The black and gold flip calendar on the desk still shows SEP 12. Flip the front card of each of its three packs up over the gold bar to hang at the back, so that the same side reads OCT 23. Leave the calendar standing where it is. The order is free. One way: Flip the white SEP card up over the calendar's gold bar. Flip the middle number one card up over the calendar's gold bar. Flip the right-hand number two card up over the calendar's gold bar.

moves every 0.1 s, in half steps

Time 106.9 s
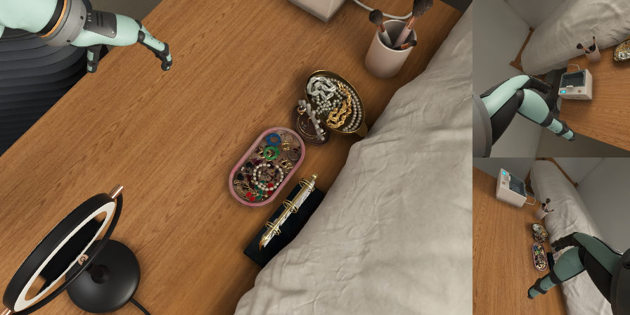C567 R461639344500600500599500513080t513490603i518589604m503590605e384630305 L489621447500600500401500487080t513510603i518411604m503410605e441595512

R496496502 L496496502
Rt506503501i500503499m500501500
Rt531522501i501508497m500508499
R499496502t548548489i503521488m500521494 L499498502
Rt542569472i504526481m500528489
Rt509574460i504522481m500525486
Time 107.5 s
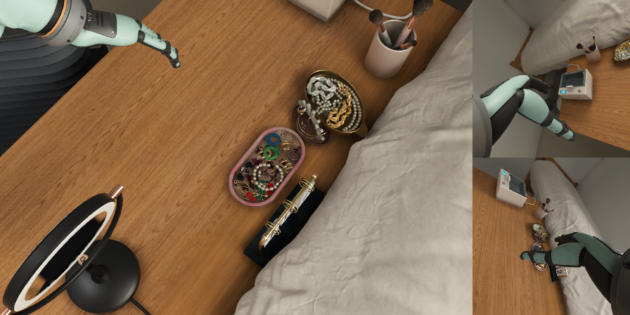C567 R461639344500600500599500513064t562532594i520608594m503610600e384630305 L489621447500600500401500487080t513510603i518411604m503410605e441595512

Rt486554469i502512488m500518487
Rt484526484i501504496m500508493
Rt492507496i499500500m500501499
Rt496494505i494480515m500477514
Rt492482510i492452522m500438513
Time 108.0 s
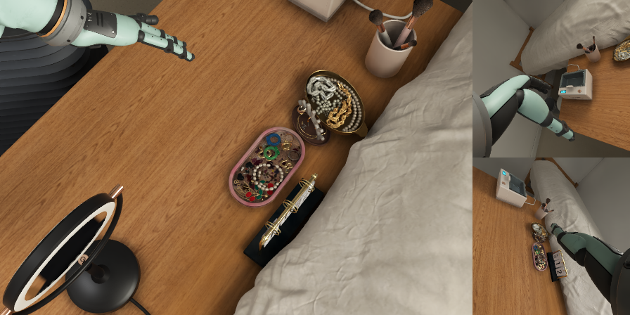C567 R461639344500600500599500513021t550582566i520612591m503620594e384630305 L489621447500600500401500487080t513510603i518411604m503410605e441595512

Rt483471509i494434516m501418483
Rt474464499i498448505m502438460
Rt477470496m501473462
Rt485481496i500491498m501495482
Rt492491498i500497499
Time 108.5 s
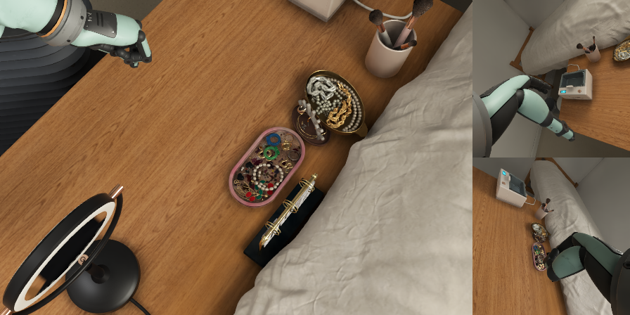C567 R461639344500600500599500513000t522540571i514546606m505537564e384630305 L489621447500600500401500487080t513510603i518411604m503410605e441595512

Rt497498498i500496499
R497498501498498499500t499499499m500500499
R502498494495494497500t499499499i500499500
R509502482490488496500t499499499i500499500
R518508471483480497500t499500498e515524498
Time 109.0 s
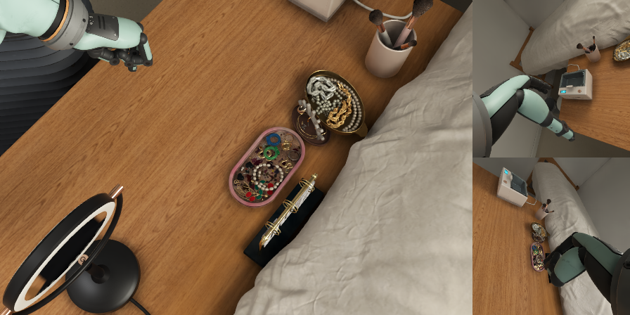C567 R462640342501600496598499518000t518537569i514541605m505537562e384631305 L489621447500600500401500487080t513510603i518411604m503410605e441595512

R526512459475470494500e526532500
R535518451469462492500e526534500
R543526447462454493500e532540501 Le502502497
R550532447455446493500e543544506
R559536452449442494500e550546508
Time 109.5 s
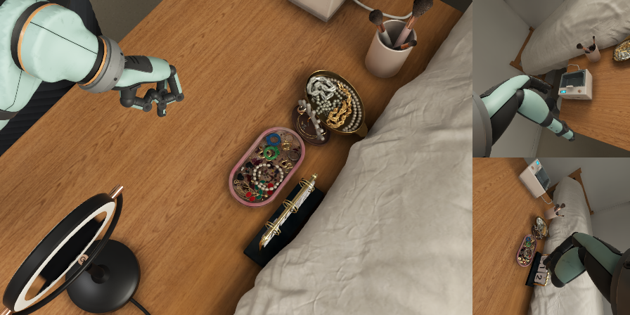C567 R474647327514594468584506554000t518537568i514540605m505537562e392642306 L489621446500600500401500487080t513510603i518411604m503410605e441595512

R566540459447436495500e556542512
R572542468444432498500e563540516
R577538480443430500500e570534521
R578532493443428500500e570528523
R575524505445430501500e568520527
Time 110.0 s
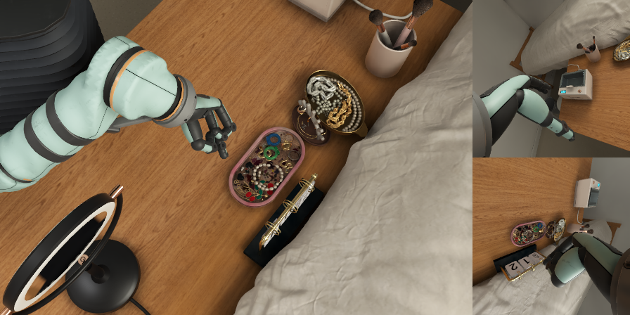C567 R496658318545570444536543583000t518537568i514540605m505537562e409652310 L489621446500600500401500487080t513510603i518411604m503410605e441595512

R570518513448436500500
R562510518452442501500
R549506519460450503500
R539500517470462502500
R525498513479474499500
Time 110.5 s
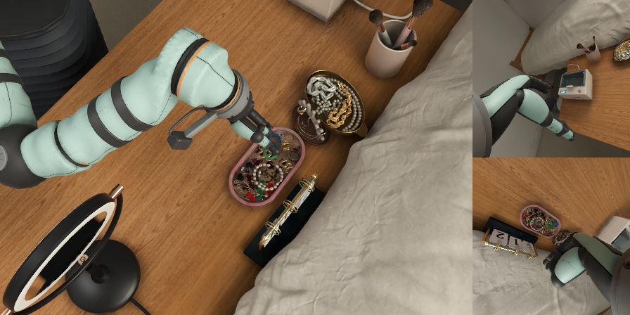C567 R514661322571550450494575566000t518537568i514540605m505537562e423653316 L489621447500600500401500487080t513510603i518411604m503410605e441595512

R509496508488486500500
R501496503 L494496501
hold
hold
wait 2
R496496502
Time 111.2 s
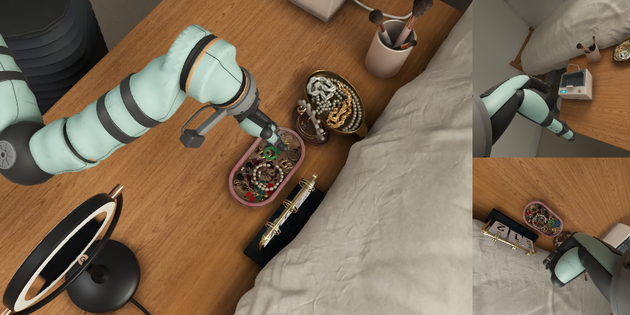C567 R515661322574547452490578562000t518537568i514540605m505537562e425653317 L489621447500600500401500487080t513510603i518411604m503410605e441594512

R495492504
hold
R496494502
hold
hold
R496540502
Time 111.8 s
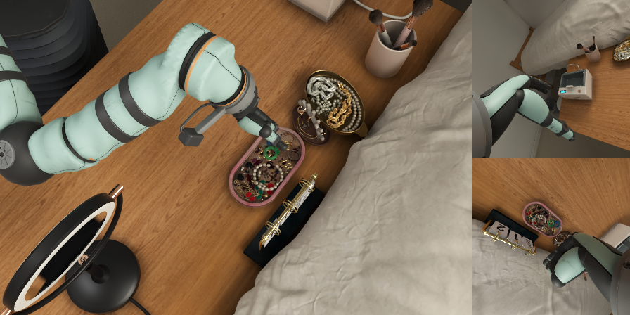C567 R515661323574547452490578562000t518537568i514540605m505537562e424653317 L489621447500600500401500487080t513510603i518411604m503410605e441594512

R496586502
R497600501
R497600501
R497600501e484566521
R496592502e486560522
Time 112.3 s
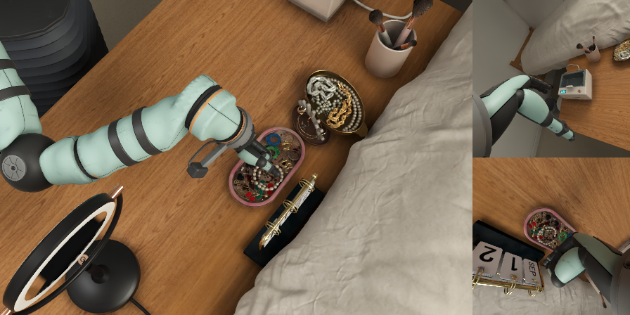C567 R515690322574547452490578562000t518537568i514540605m505537562e419669320 L489621446500600500401500487080t513510603i518411604m503410605e441595512

R496556502e492536516
hold
hold
R496496502
R502500501
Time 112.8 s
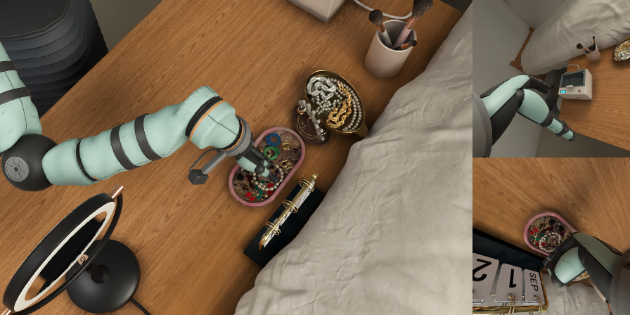C567 R515695323574547452490578562000t518537568i514540605m505537562e417674322 L489621447500600500401500487080t513510603i518411604m503410605e441594512

R524522492
R544542483
R544534478
R536514478
R522500481
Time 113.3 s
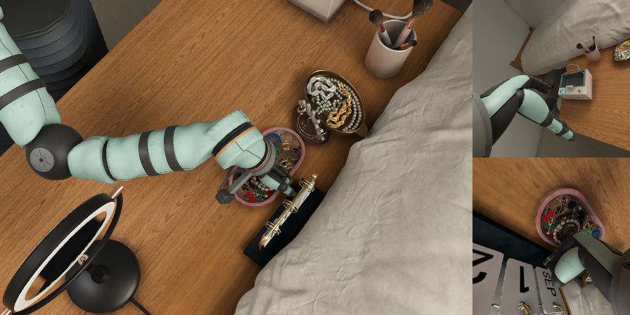C567 R525703317574548452490578562000t518537568i514540605m505537562e425675327 L489621446500600500401500487080t513510603i518411604m503410605e441595512

R512494489
R505492496
R500490500
R496490502
R492492505
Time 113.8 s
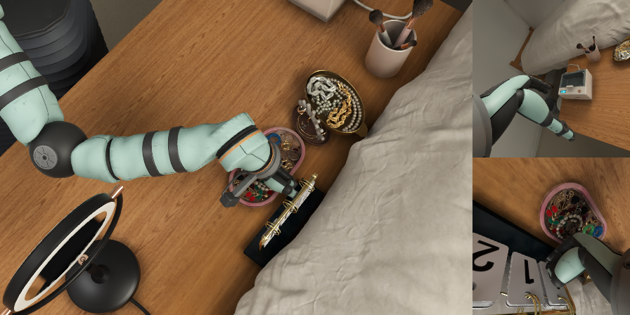C567 R526702316574547452490578562000t518537568i514540605m505537562e427674327 L489621447500600500401500487080t513510603i518411604m503410605e441594512

R487494509
R483492513
R479490515
R476486520
R472480522
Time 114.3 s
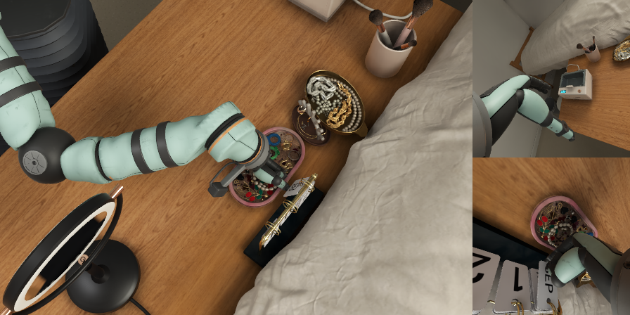C567 R521700320574547452490578562000t518537568i514540605m505537562e423675325 L489621446500600500401500487080t513510603i518411604m503410605e441594512

R469476523
R472470522
R477466518
R480464516e496494495
R484466514
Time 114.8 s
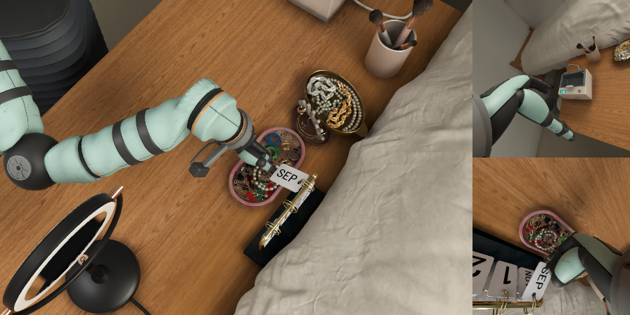C567 R515693325574547452491578562000t518537568i514540605m505537562e419673322 L489621447500600500401500487080t513510603i518411604m503410605e441594512

R489478510
hold
hold
hold
hold
R495496504
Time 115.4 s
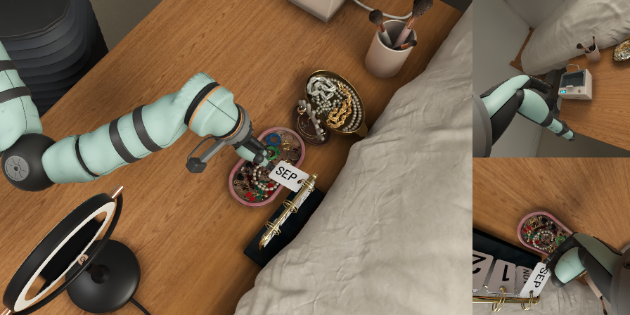C567 R514691326574547452490578562000t518537568i514540605m505537562e418672321 L489621446500600500401500487080t513510603i518411604m503410605e441594512

R492496505
R492496505
R495494504
hold
hold
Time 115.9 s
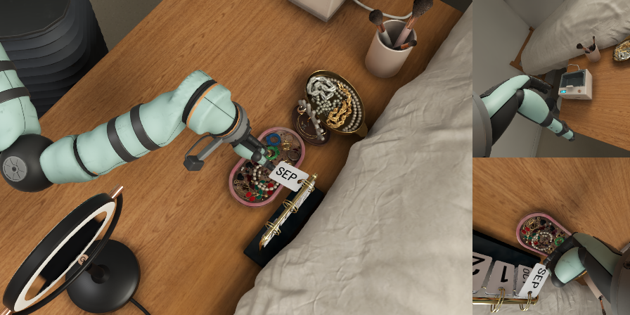C567 R513691326574547452490578562000t518537568i514540605m505537562e418672321 L489621447500600500401500487080t513510603i518411604m503410605e441594512

hold
hold
hold
R496486502
R496476502
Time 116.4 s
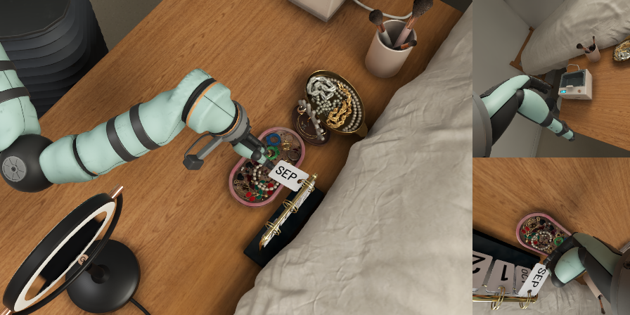C567 R513690327574547452490578562000t518537568i514540605m505537562e418671321 L489621446500600500401500487080t513510603i518411604m503410605e441594512

R496466502
R497458501
R505448496
R513440491
R523440482e536472506
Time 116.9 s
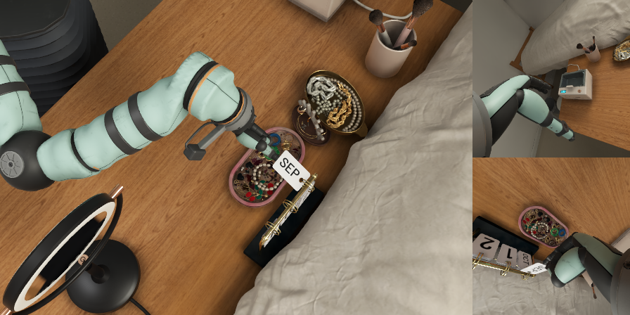C567 R515677325574547452490578562000t518537568i514540605m505537562e421664319 L489621447500600500401500487080t513510603i518411604m503410605e441594512

R535446470
R547462463
R553478458
R552496459
R540506466
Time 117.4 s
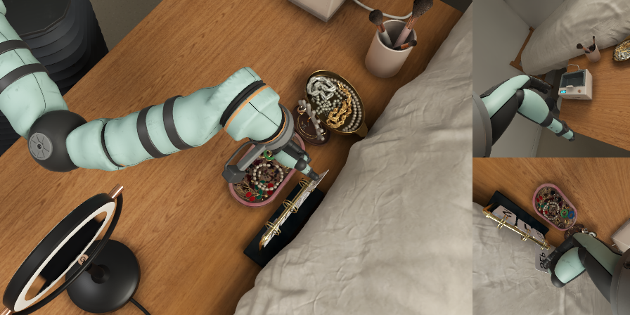C567 R529672314574548453490577562000t518537568i514540605m505537562e433658324 L489621446500600500401500487080t513510603i518411604m503410605e441595512

R499506494
R452504524499502497500
R424514530499506497500
R417532526500508500500e433534472
R430558510500508500500e439544485
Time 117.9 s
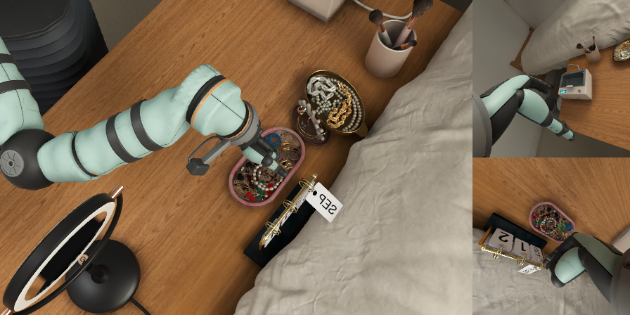C567 R515678318572547449494578562000t518537568i514540605m505537562e422663319 L488620447500600500401500487080t513510603i518411604m503410605e441594512

R446580496500508500500e444550495
R466582490500506500500e461548506
R482572491500504500500e478542512
R492540495
R496510500
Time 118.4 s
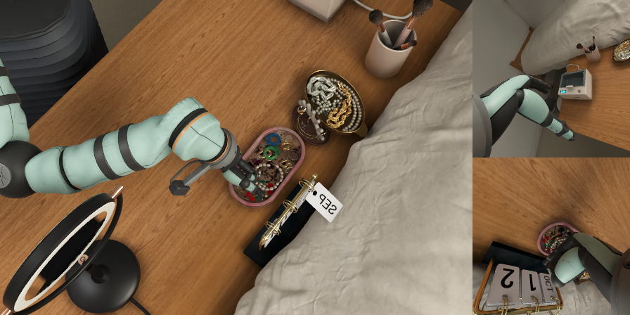C567 R509696316570546446496578562000t518537568i514540605m505537562e412674319 L489621446500600500401500487080t513510603i518411604m503410605e441595512

hold
hold
hold
Re512524519
Re519546538
Re521550546
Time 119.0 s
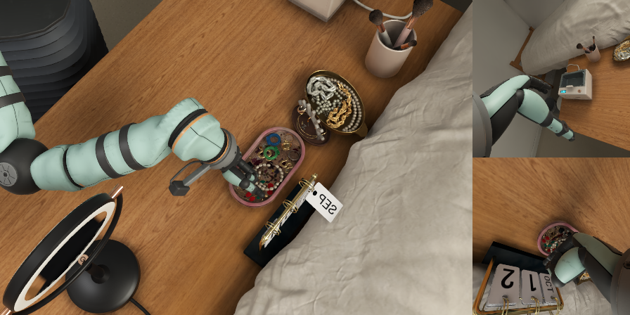C567 R509696316570547446496578563000t518537568i514540605m505537562e413679323 L489621446500600500401500487080t513510603i518411604m503410605e441595512

R496496502500502500500e522542544
R496496502e516524527
hold
hold
hold
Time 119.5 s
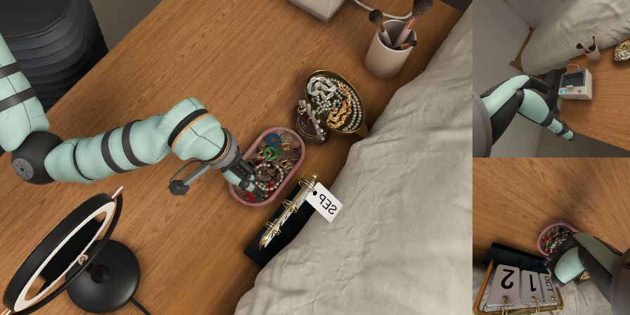C567 R509696316570547446496578563000t518537568i514540605m505537562e415685328 L489621446500600500401500487080t513510603i518411604m503410605e441595512

R521522482
R543544466
R545534467
R536512473
R523500482
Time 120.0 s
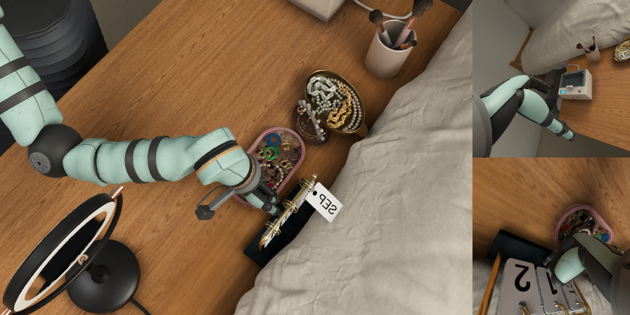C567 R519703308570547446496578563000t518537568i514540605m505537562e422683331 L489621446500600500401500487080t513510603i518411604m503410605e441595512

R511494490
R503492495
R500490500
R498490503
R494492506
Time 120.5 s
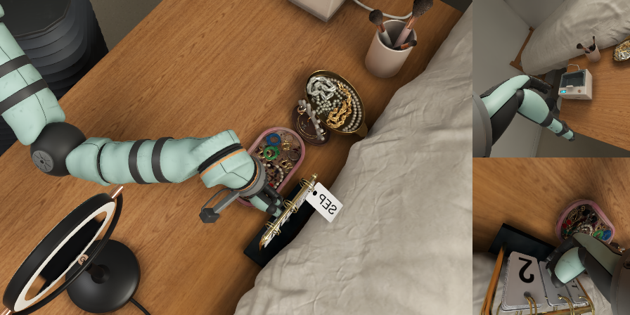C567 R520702307570547446496578563000t518537568i514540605m505537562e424682331 L489621447500600500401500487080t513510603i518411604m503410605e441595512

R487492509
R483492513
R478490517
R476486520
R472482522e487510501
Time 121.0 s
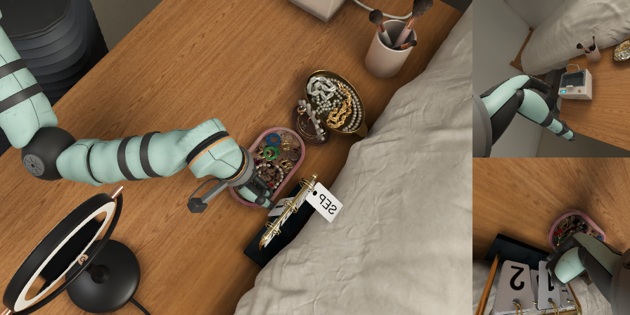C567 R515700311570547446497578563000t518537568i514540605m505537562e420684330 L489621446500600500401500487080t513510603i518411604m503410605e441595512

R471476524
R472470522
R476466520
R479466515
R483466513
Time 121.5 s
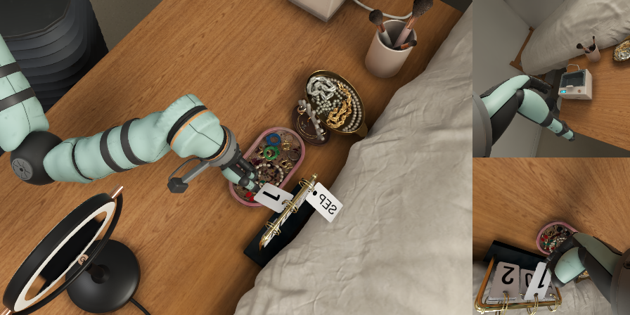C567 R508693316570547446497578563000t518537568i514540605m505537562e415684328 L489621447500600500401500487080t513510603i518411604m503410605e441595512

R490478508
R496490502
hold
hold
R494498506
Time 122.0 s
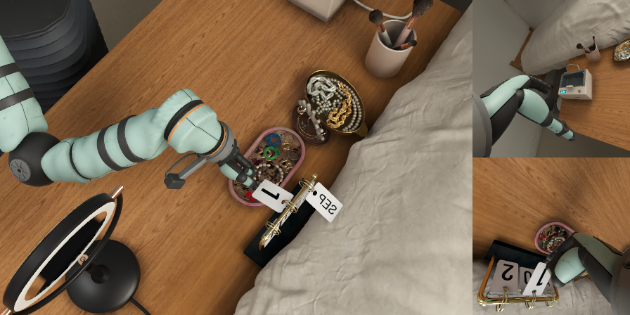C567 R507691317570547446496578563000t518537568i514540605m505537562e415683327 L489621446500600500401500487080t513510603i518411604m503410605e441595512

R490498508
R491496506
R495492504
hold
hold
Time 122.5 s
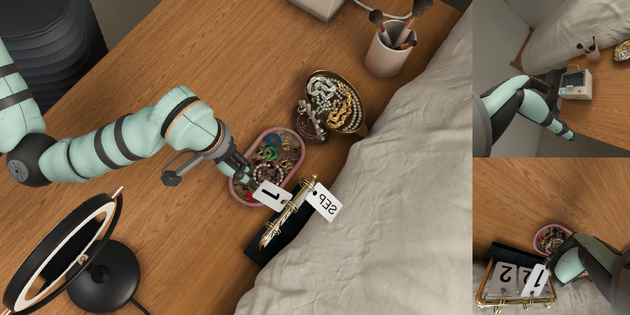C567 R506691318570547446496578563000t518537568i514540605m505537562e414683327 L489621447500600500401500487080t513510603i518411604m503410605e441595512

R497496501
hold
hold
R496488502
R496478502e509494501
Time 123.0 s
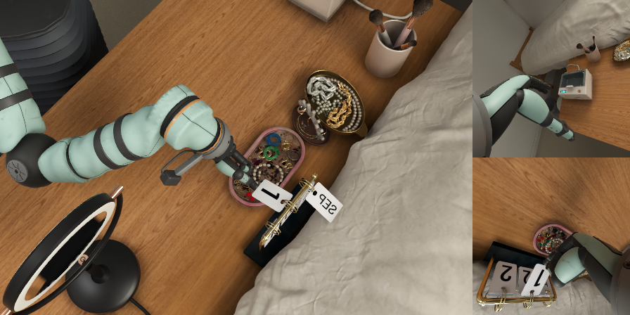C567 R506690318570547446496578563000t518537568i514540605m505537562e414683326 L489621446500600500401500487080t513510603i518411604m503410605e441595512

R496466502e513490499
R499456502
R504448498
R511440490
R523440479
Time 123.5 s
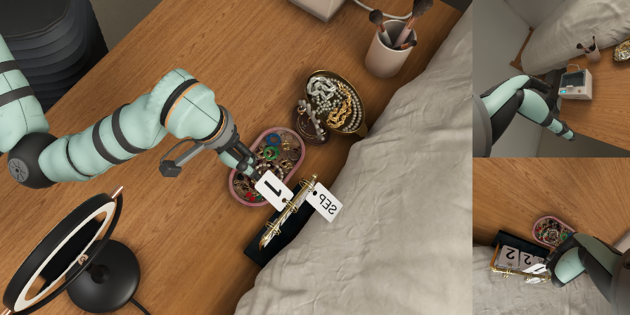C567 R508677316570547446496578563000t518537568i514540605m505537562e419676324 L489621447500600500401500487080t513510603i518411604m503410605e441595512

R535446470e547462504
R546462465
R552478459
R552496459
R541508469
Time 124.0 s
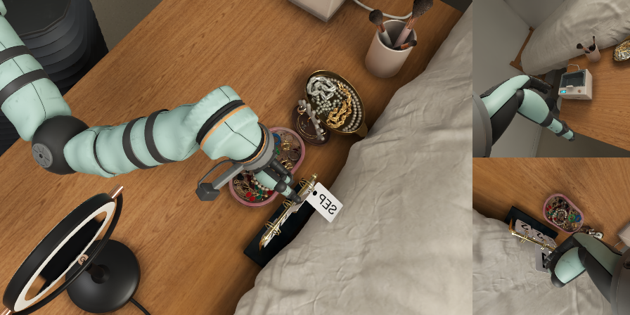C567 R522672305569548446496577563000t518537568i514540605m505537562e431666326 L489621446500600500401500487080t513510603i518411604m503410605e441595512

R499506497
R458502525
R434514534498504499500e451542488
R426534531500506500500e442550491
R435558513500508500500e440554498
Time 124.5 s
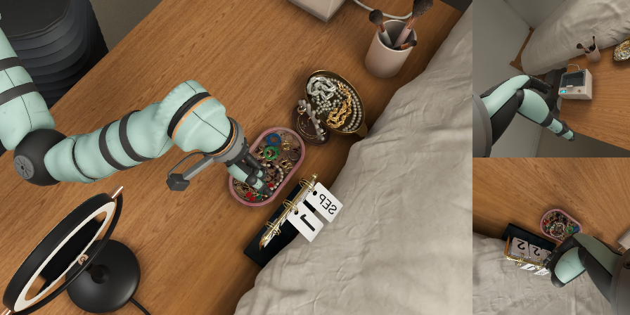C567 R509678310568546443499578562000t518537568i514540605m505537562e422674324 L489620447500600500401500487080t513510603i518411604m503410605e441594512

R448578496500510500500e445556508
R461582487502510501500e453550515
R468570487502508501500e462540516
R478540493500506500500
hold
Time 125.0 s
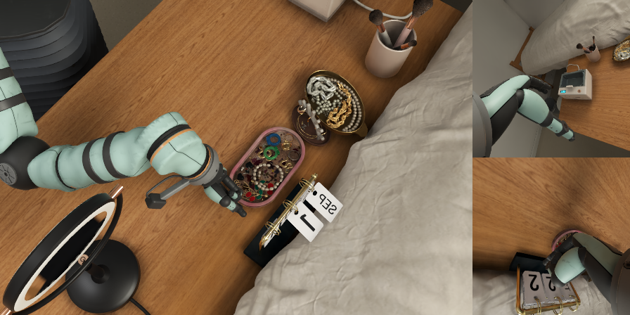C567 R501696307564547439503578563000t518537568i514540605m505537562e409686327 L489621446500600500401500487080t513510603i518411604m503410605e441595512

hold
R499496502
R501500498
R522520483
R541540469
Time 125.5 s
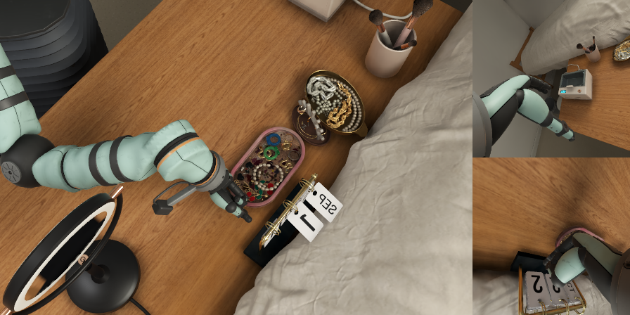C567 R504699305564547439503578563000t518537568i514540605m505537562e411686327 L489621447500600500401500487080t513510603i518411604m503410605e441595512

R542532467
R533514474
R523502482
R514496490
R505492496
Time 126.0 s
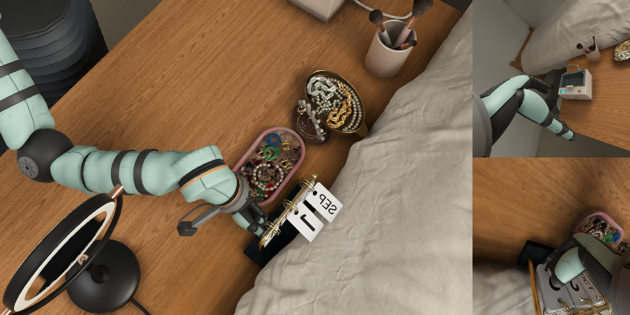C567 R512703299564547439503578563000t518537568i514540605m505537562e418683329 L489621447500600500401500487080t513510603i518411604m503410605e441595512

R500490500
R496490502
R492492505
R487492509
R483492513
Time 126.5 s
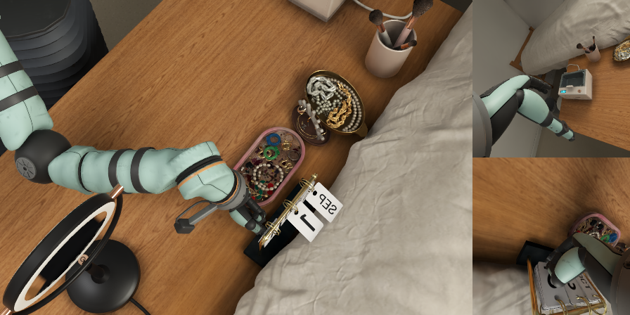C567 R511702300564547439503578563000t518537568i514540605m505537562e417683328 L489621446500600500401500487080t513510603i518411604m503410605e441595512

R478490517
R476488520
R472482522
R469476523e486508500
R472470522
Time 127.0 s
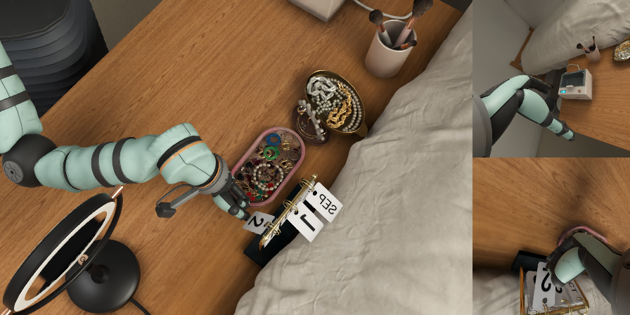C567 R504698305564547439503578563000t518537568i514540605m505537562e412686328 L489621447500600500401500487080t513510603i518411604m503410605e441595512

R477466518
R480464516
R483466513
R489478507
R495490504
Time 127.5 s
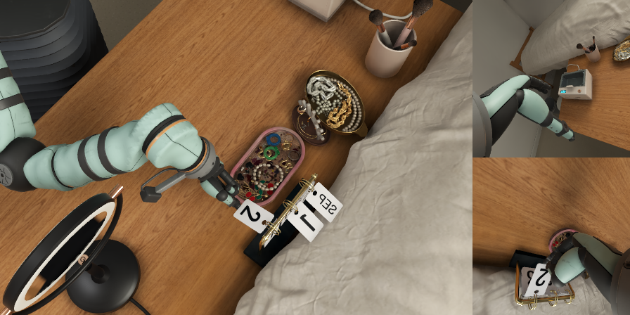C567 R500691308564547439503578563000t518537568i514540605m505537562e409684325 L489621447500600500401500487080t513510603i518411604m503410605e441595512

hold
R499496502
hold
hold
R497488501502502504500
R496478502506502506500
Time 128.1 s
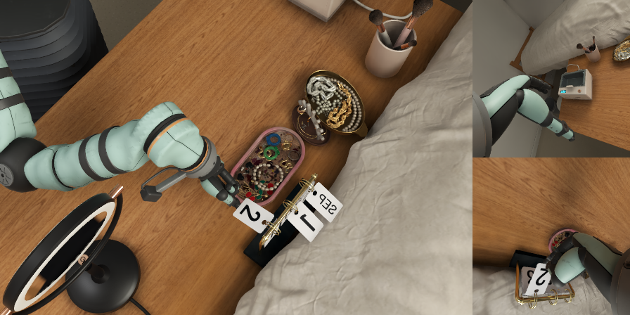C567 R500690308562549439502577564000t518537568i514540605m505537562e410683325 L489621446500600500401500487080t513510603i518411604m503410605e441595512

R498466503511504512500
R501456503519508519500e541452483
R504446498522512521500e550436482
R510438492522510521500e551424483
R522434483516508515500
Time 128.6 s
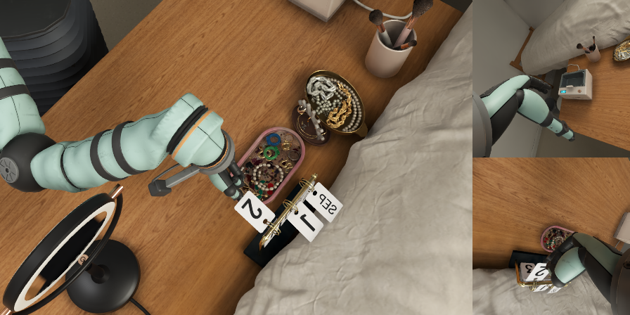C567 R501678307547569445495564577000t518537568i514540605m505537562e420668319 L489621446500600500401500487080t513510603i518411604m503410605e441595512

R534438472509506508500
R545454462505502503500
R552474459
R553496460
R547510466
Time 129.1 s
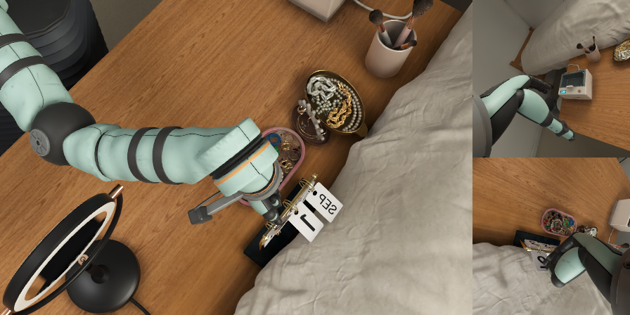C567 R515671296544573448495560580000t518537568i514540605m505537562e436653324 L489621446500600500401500487080t513510603i518411604m503410605e441595512

R529516488498496499500
R514518509500490500500
R504522519500488500500
R500524526500490500500
R498524525502492501500
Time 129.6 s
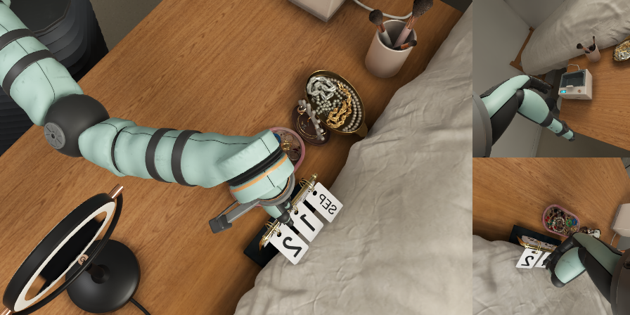C567 R519678299548574452488560579000t518537568i514540605m505537562e440654328 L489621447500600500401500487080t513510603i518411604m503410605e441594512

R497522519502492501500
R497518512
R496512507500498500500
R492502505
R489496507
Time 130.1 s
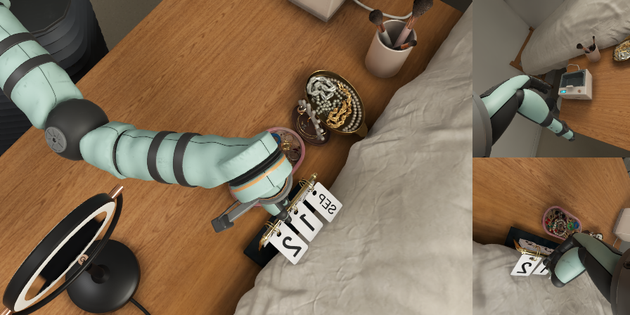C567 R518682301549574454485559579000t518537568i515540604m505537562e439657328 L489621446500600500401500487080t513510603i518411604m503410605e441595512

R484494511
R483494513
R481494514
R483496513
R487496509
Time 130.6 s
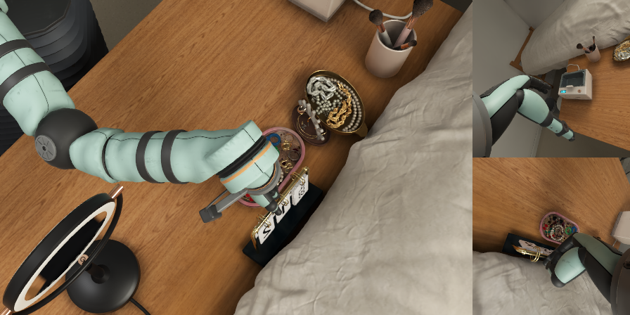C567 R514682304549574454485559579000t518537568i515539604m505537562e435660326 L489621447500600500401500487080t513510603i518411604m503410605e441595512

Ri500502501
R500496500
R504498498i500503501
R508498495i499503501
R510498492
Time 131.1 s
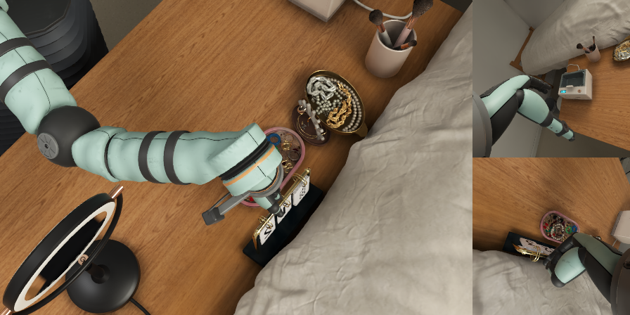C567 R516682303549574454485559579000t518537568i515539604m505537562e436660326 L489621447500600500401500487080t513510603i518411604m503410605e441595512

R510498492i499504501
R510500492
R508498495
R504492498i499504501
R498476499
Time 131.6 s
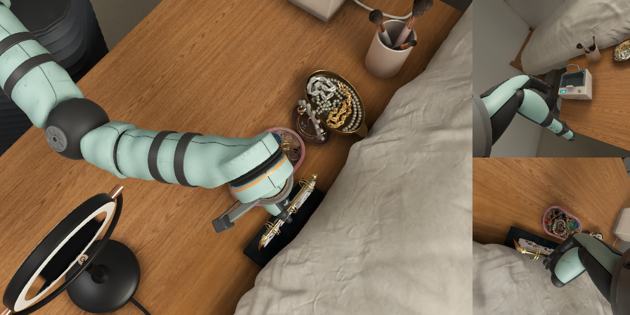C567 R519682301549574454485559579000t518537568i515540604m505537562e439657328 L489621446500600500401500487080t513510603i518411604m503410605e441595512

R491460506i500503501
R476458530i500502501
R459464554i500501500e474524486
R446478570i500499500
R443492580
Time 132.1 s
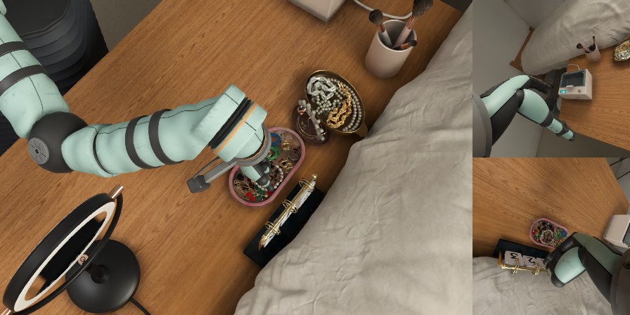C567 R510674313549573453485560579000t518537568i515541605m505537562e433660324 L489621447500600500401500487080t513510603i518411604m503410605e441594512

R447500580
R454502573
R471500546
hold
hold
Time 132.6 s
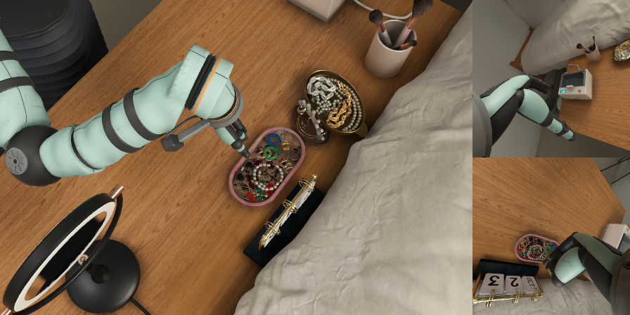C567 R502675326549574454485559579000t518537568i515540605m505537562e425662320 L489621447500600500401500487080t513510603i518411604m503410605e441594512

hold
Ri500501500
R496496502t500500506i499508502m500500503
Rt498493524i499524504m499504518
Rt496472535i501536502m498522536
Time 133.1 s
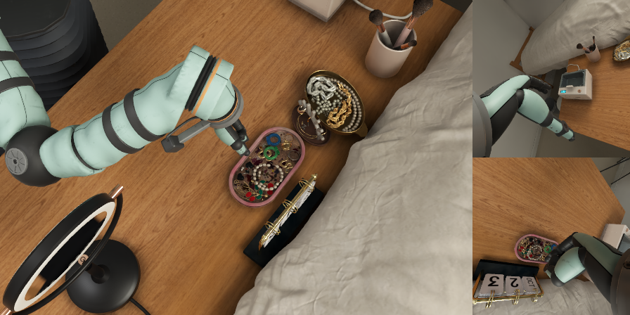C567 R502675326549574454485559579000t517535583i514556608m504538574e425662320 L489621447500600500401500487080t513510603i518411604m503410605e441594512

Rt496457528i502535499m499543537
Rt497462513i503527496m499544523
Rt499476501i503515497m500532507
Rt500489498m500516500
hold
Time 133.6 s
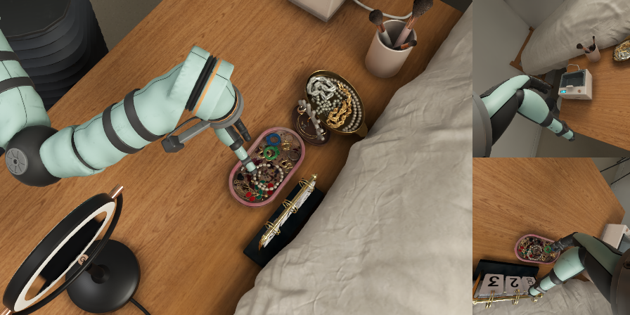C567 R502675326549574454485559579080t513491604i518587605m503588605e425662320 L489621447500600500401500487080t513510603i518411604m503410605e441594512

hold
hold
hold
hold
hold
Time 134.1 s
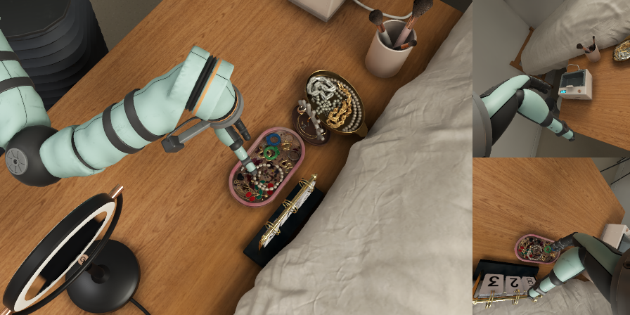C567 R502675326549574454485559579080t513489603i518587605m503589605e425662320 L489621447500600500401500487080t513510603i518411604m503410605e441594512

hold
hold
hold
hold
hold
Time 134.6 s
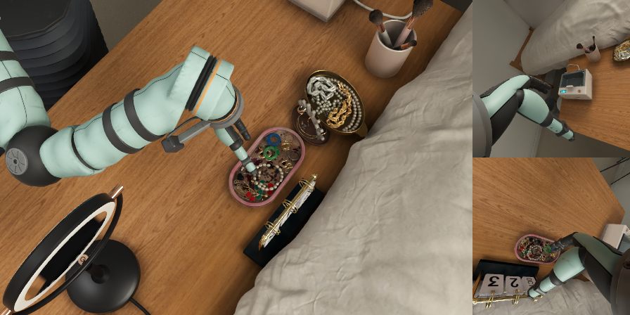C567 R502675326549574454485559579080t513489603i518587605m503589605e425662320 L489621447500600500401500487080t513510603i518411604m503410605e441594512

done
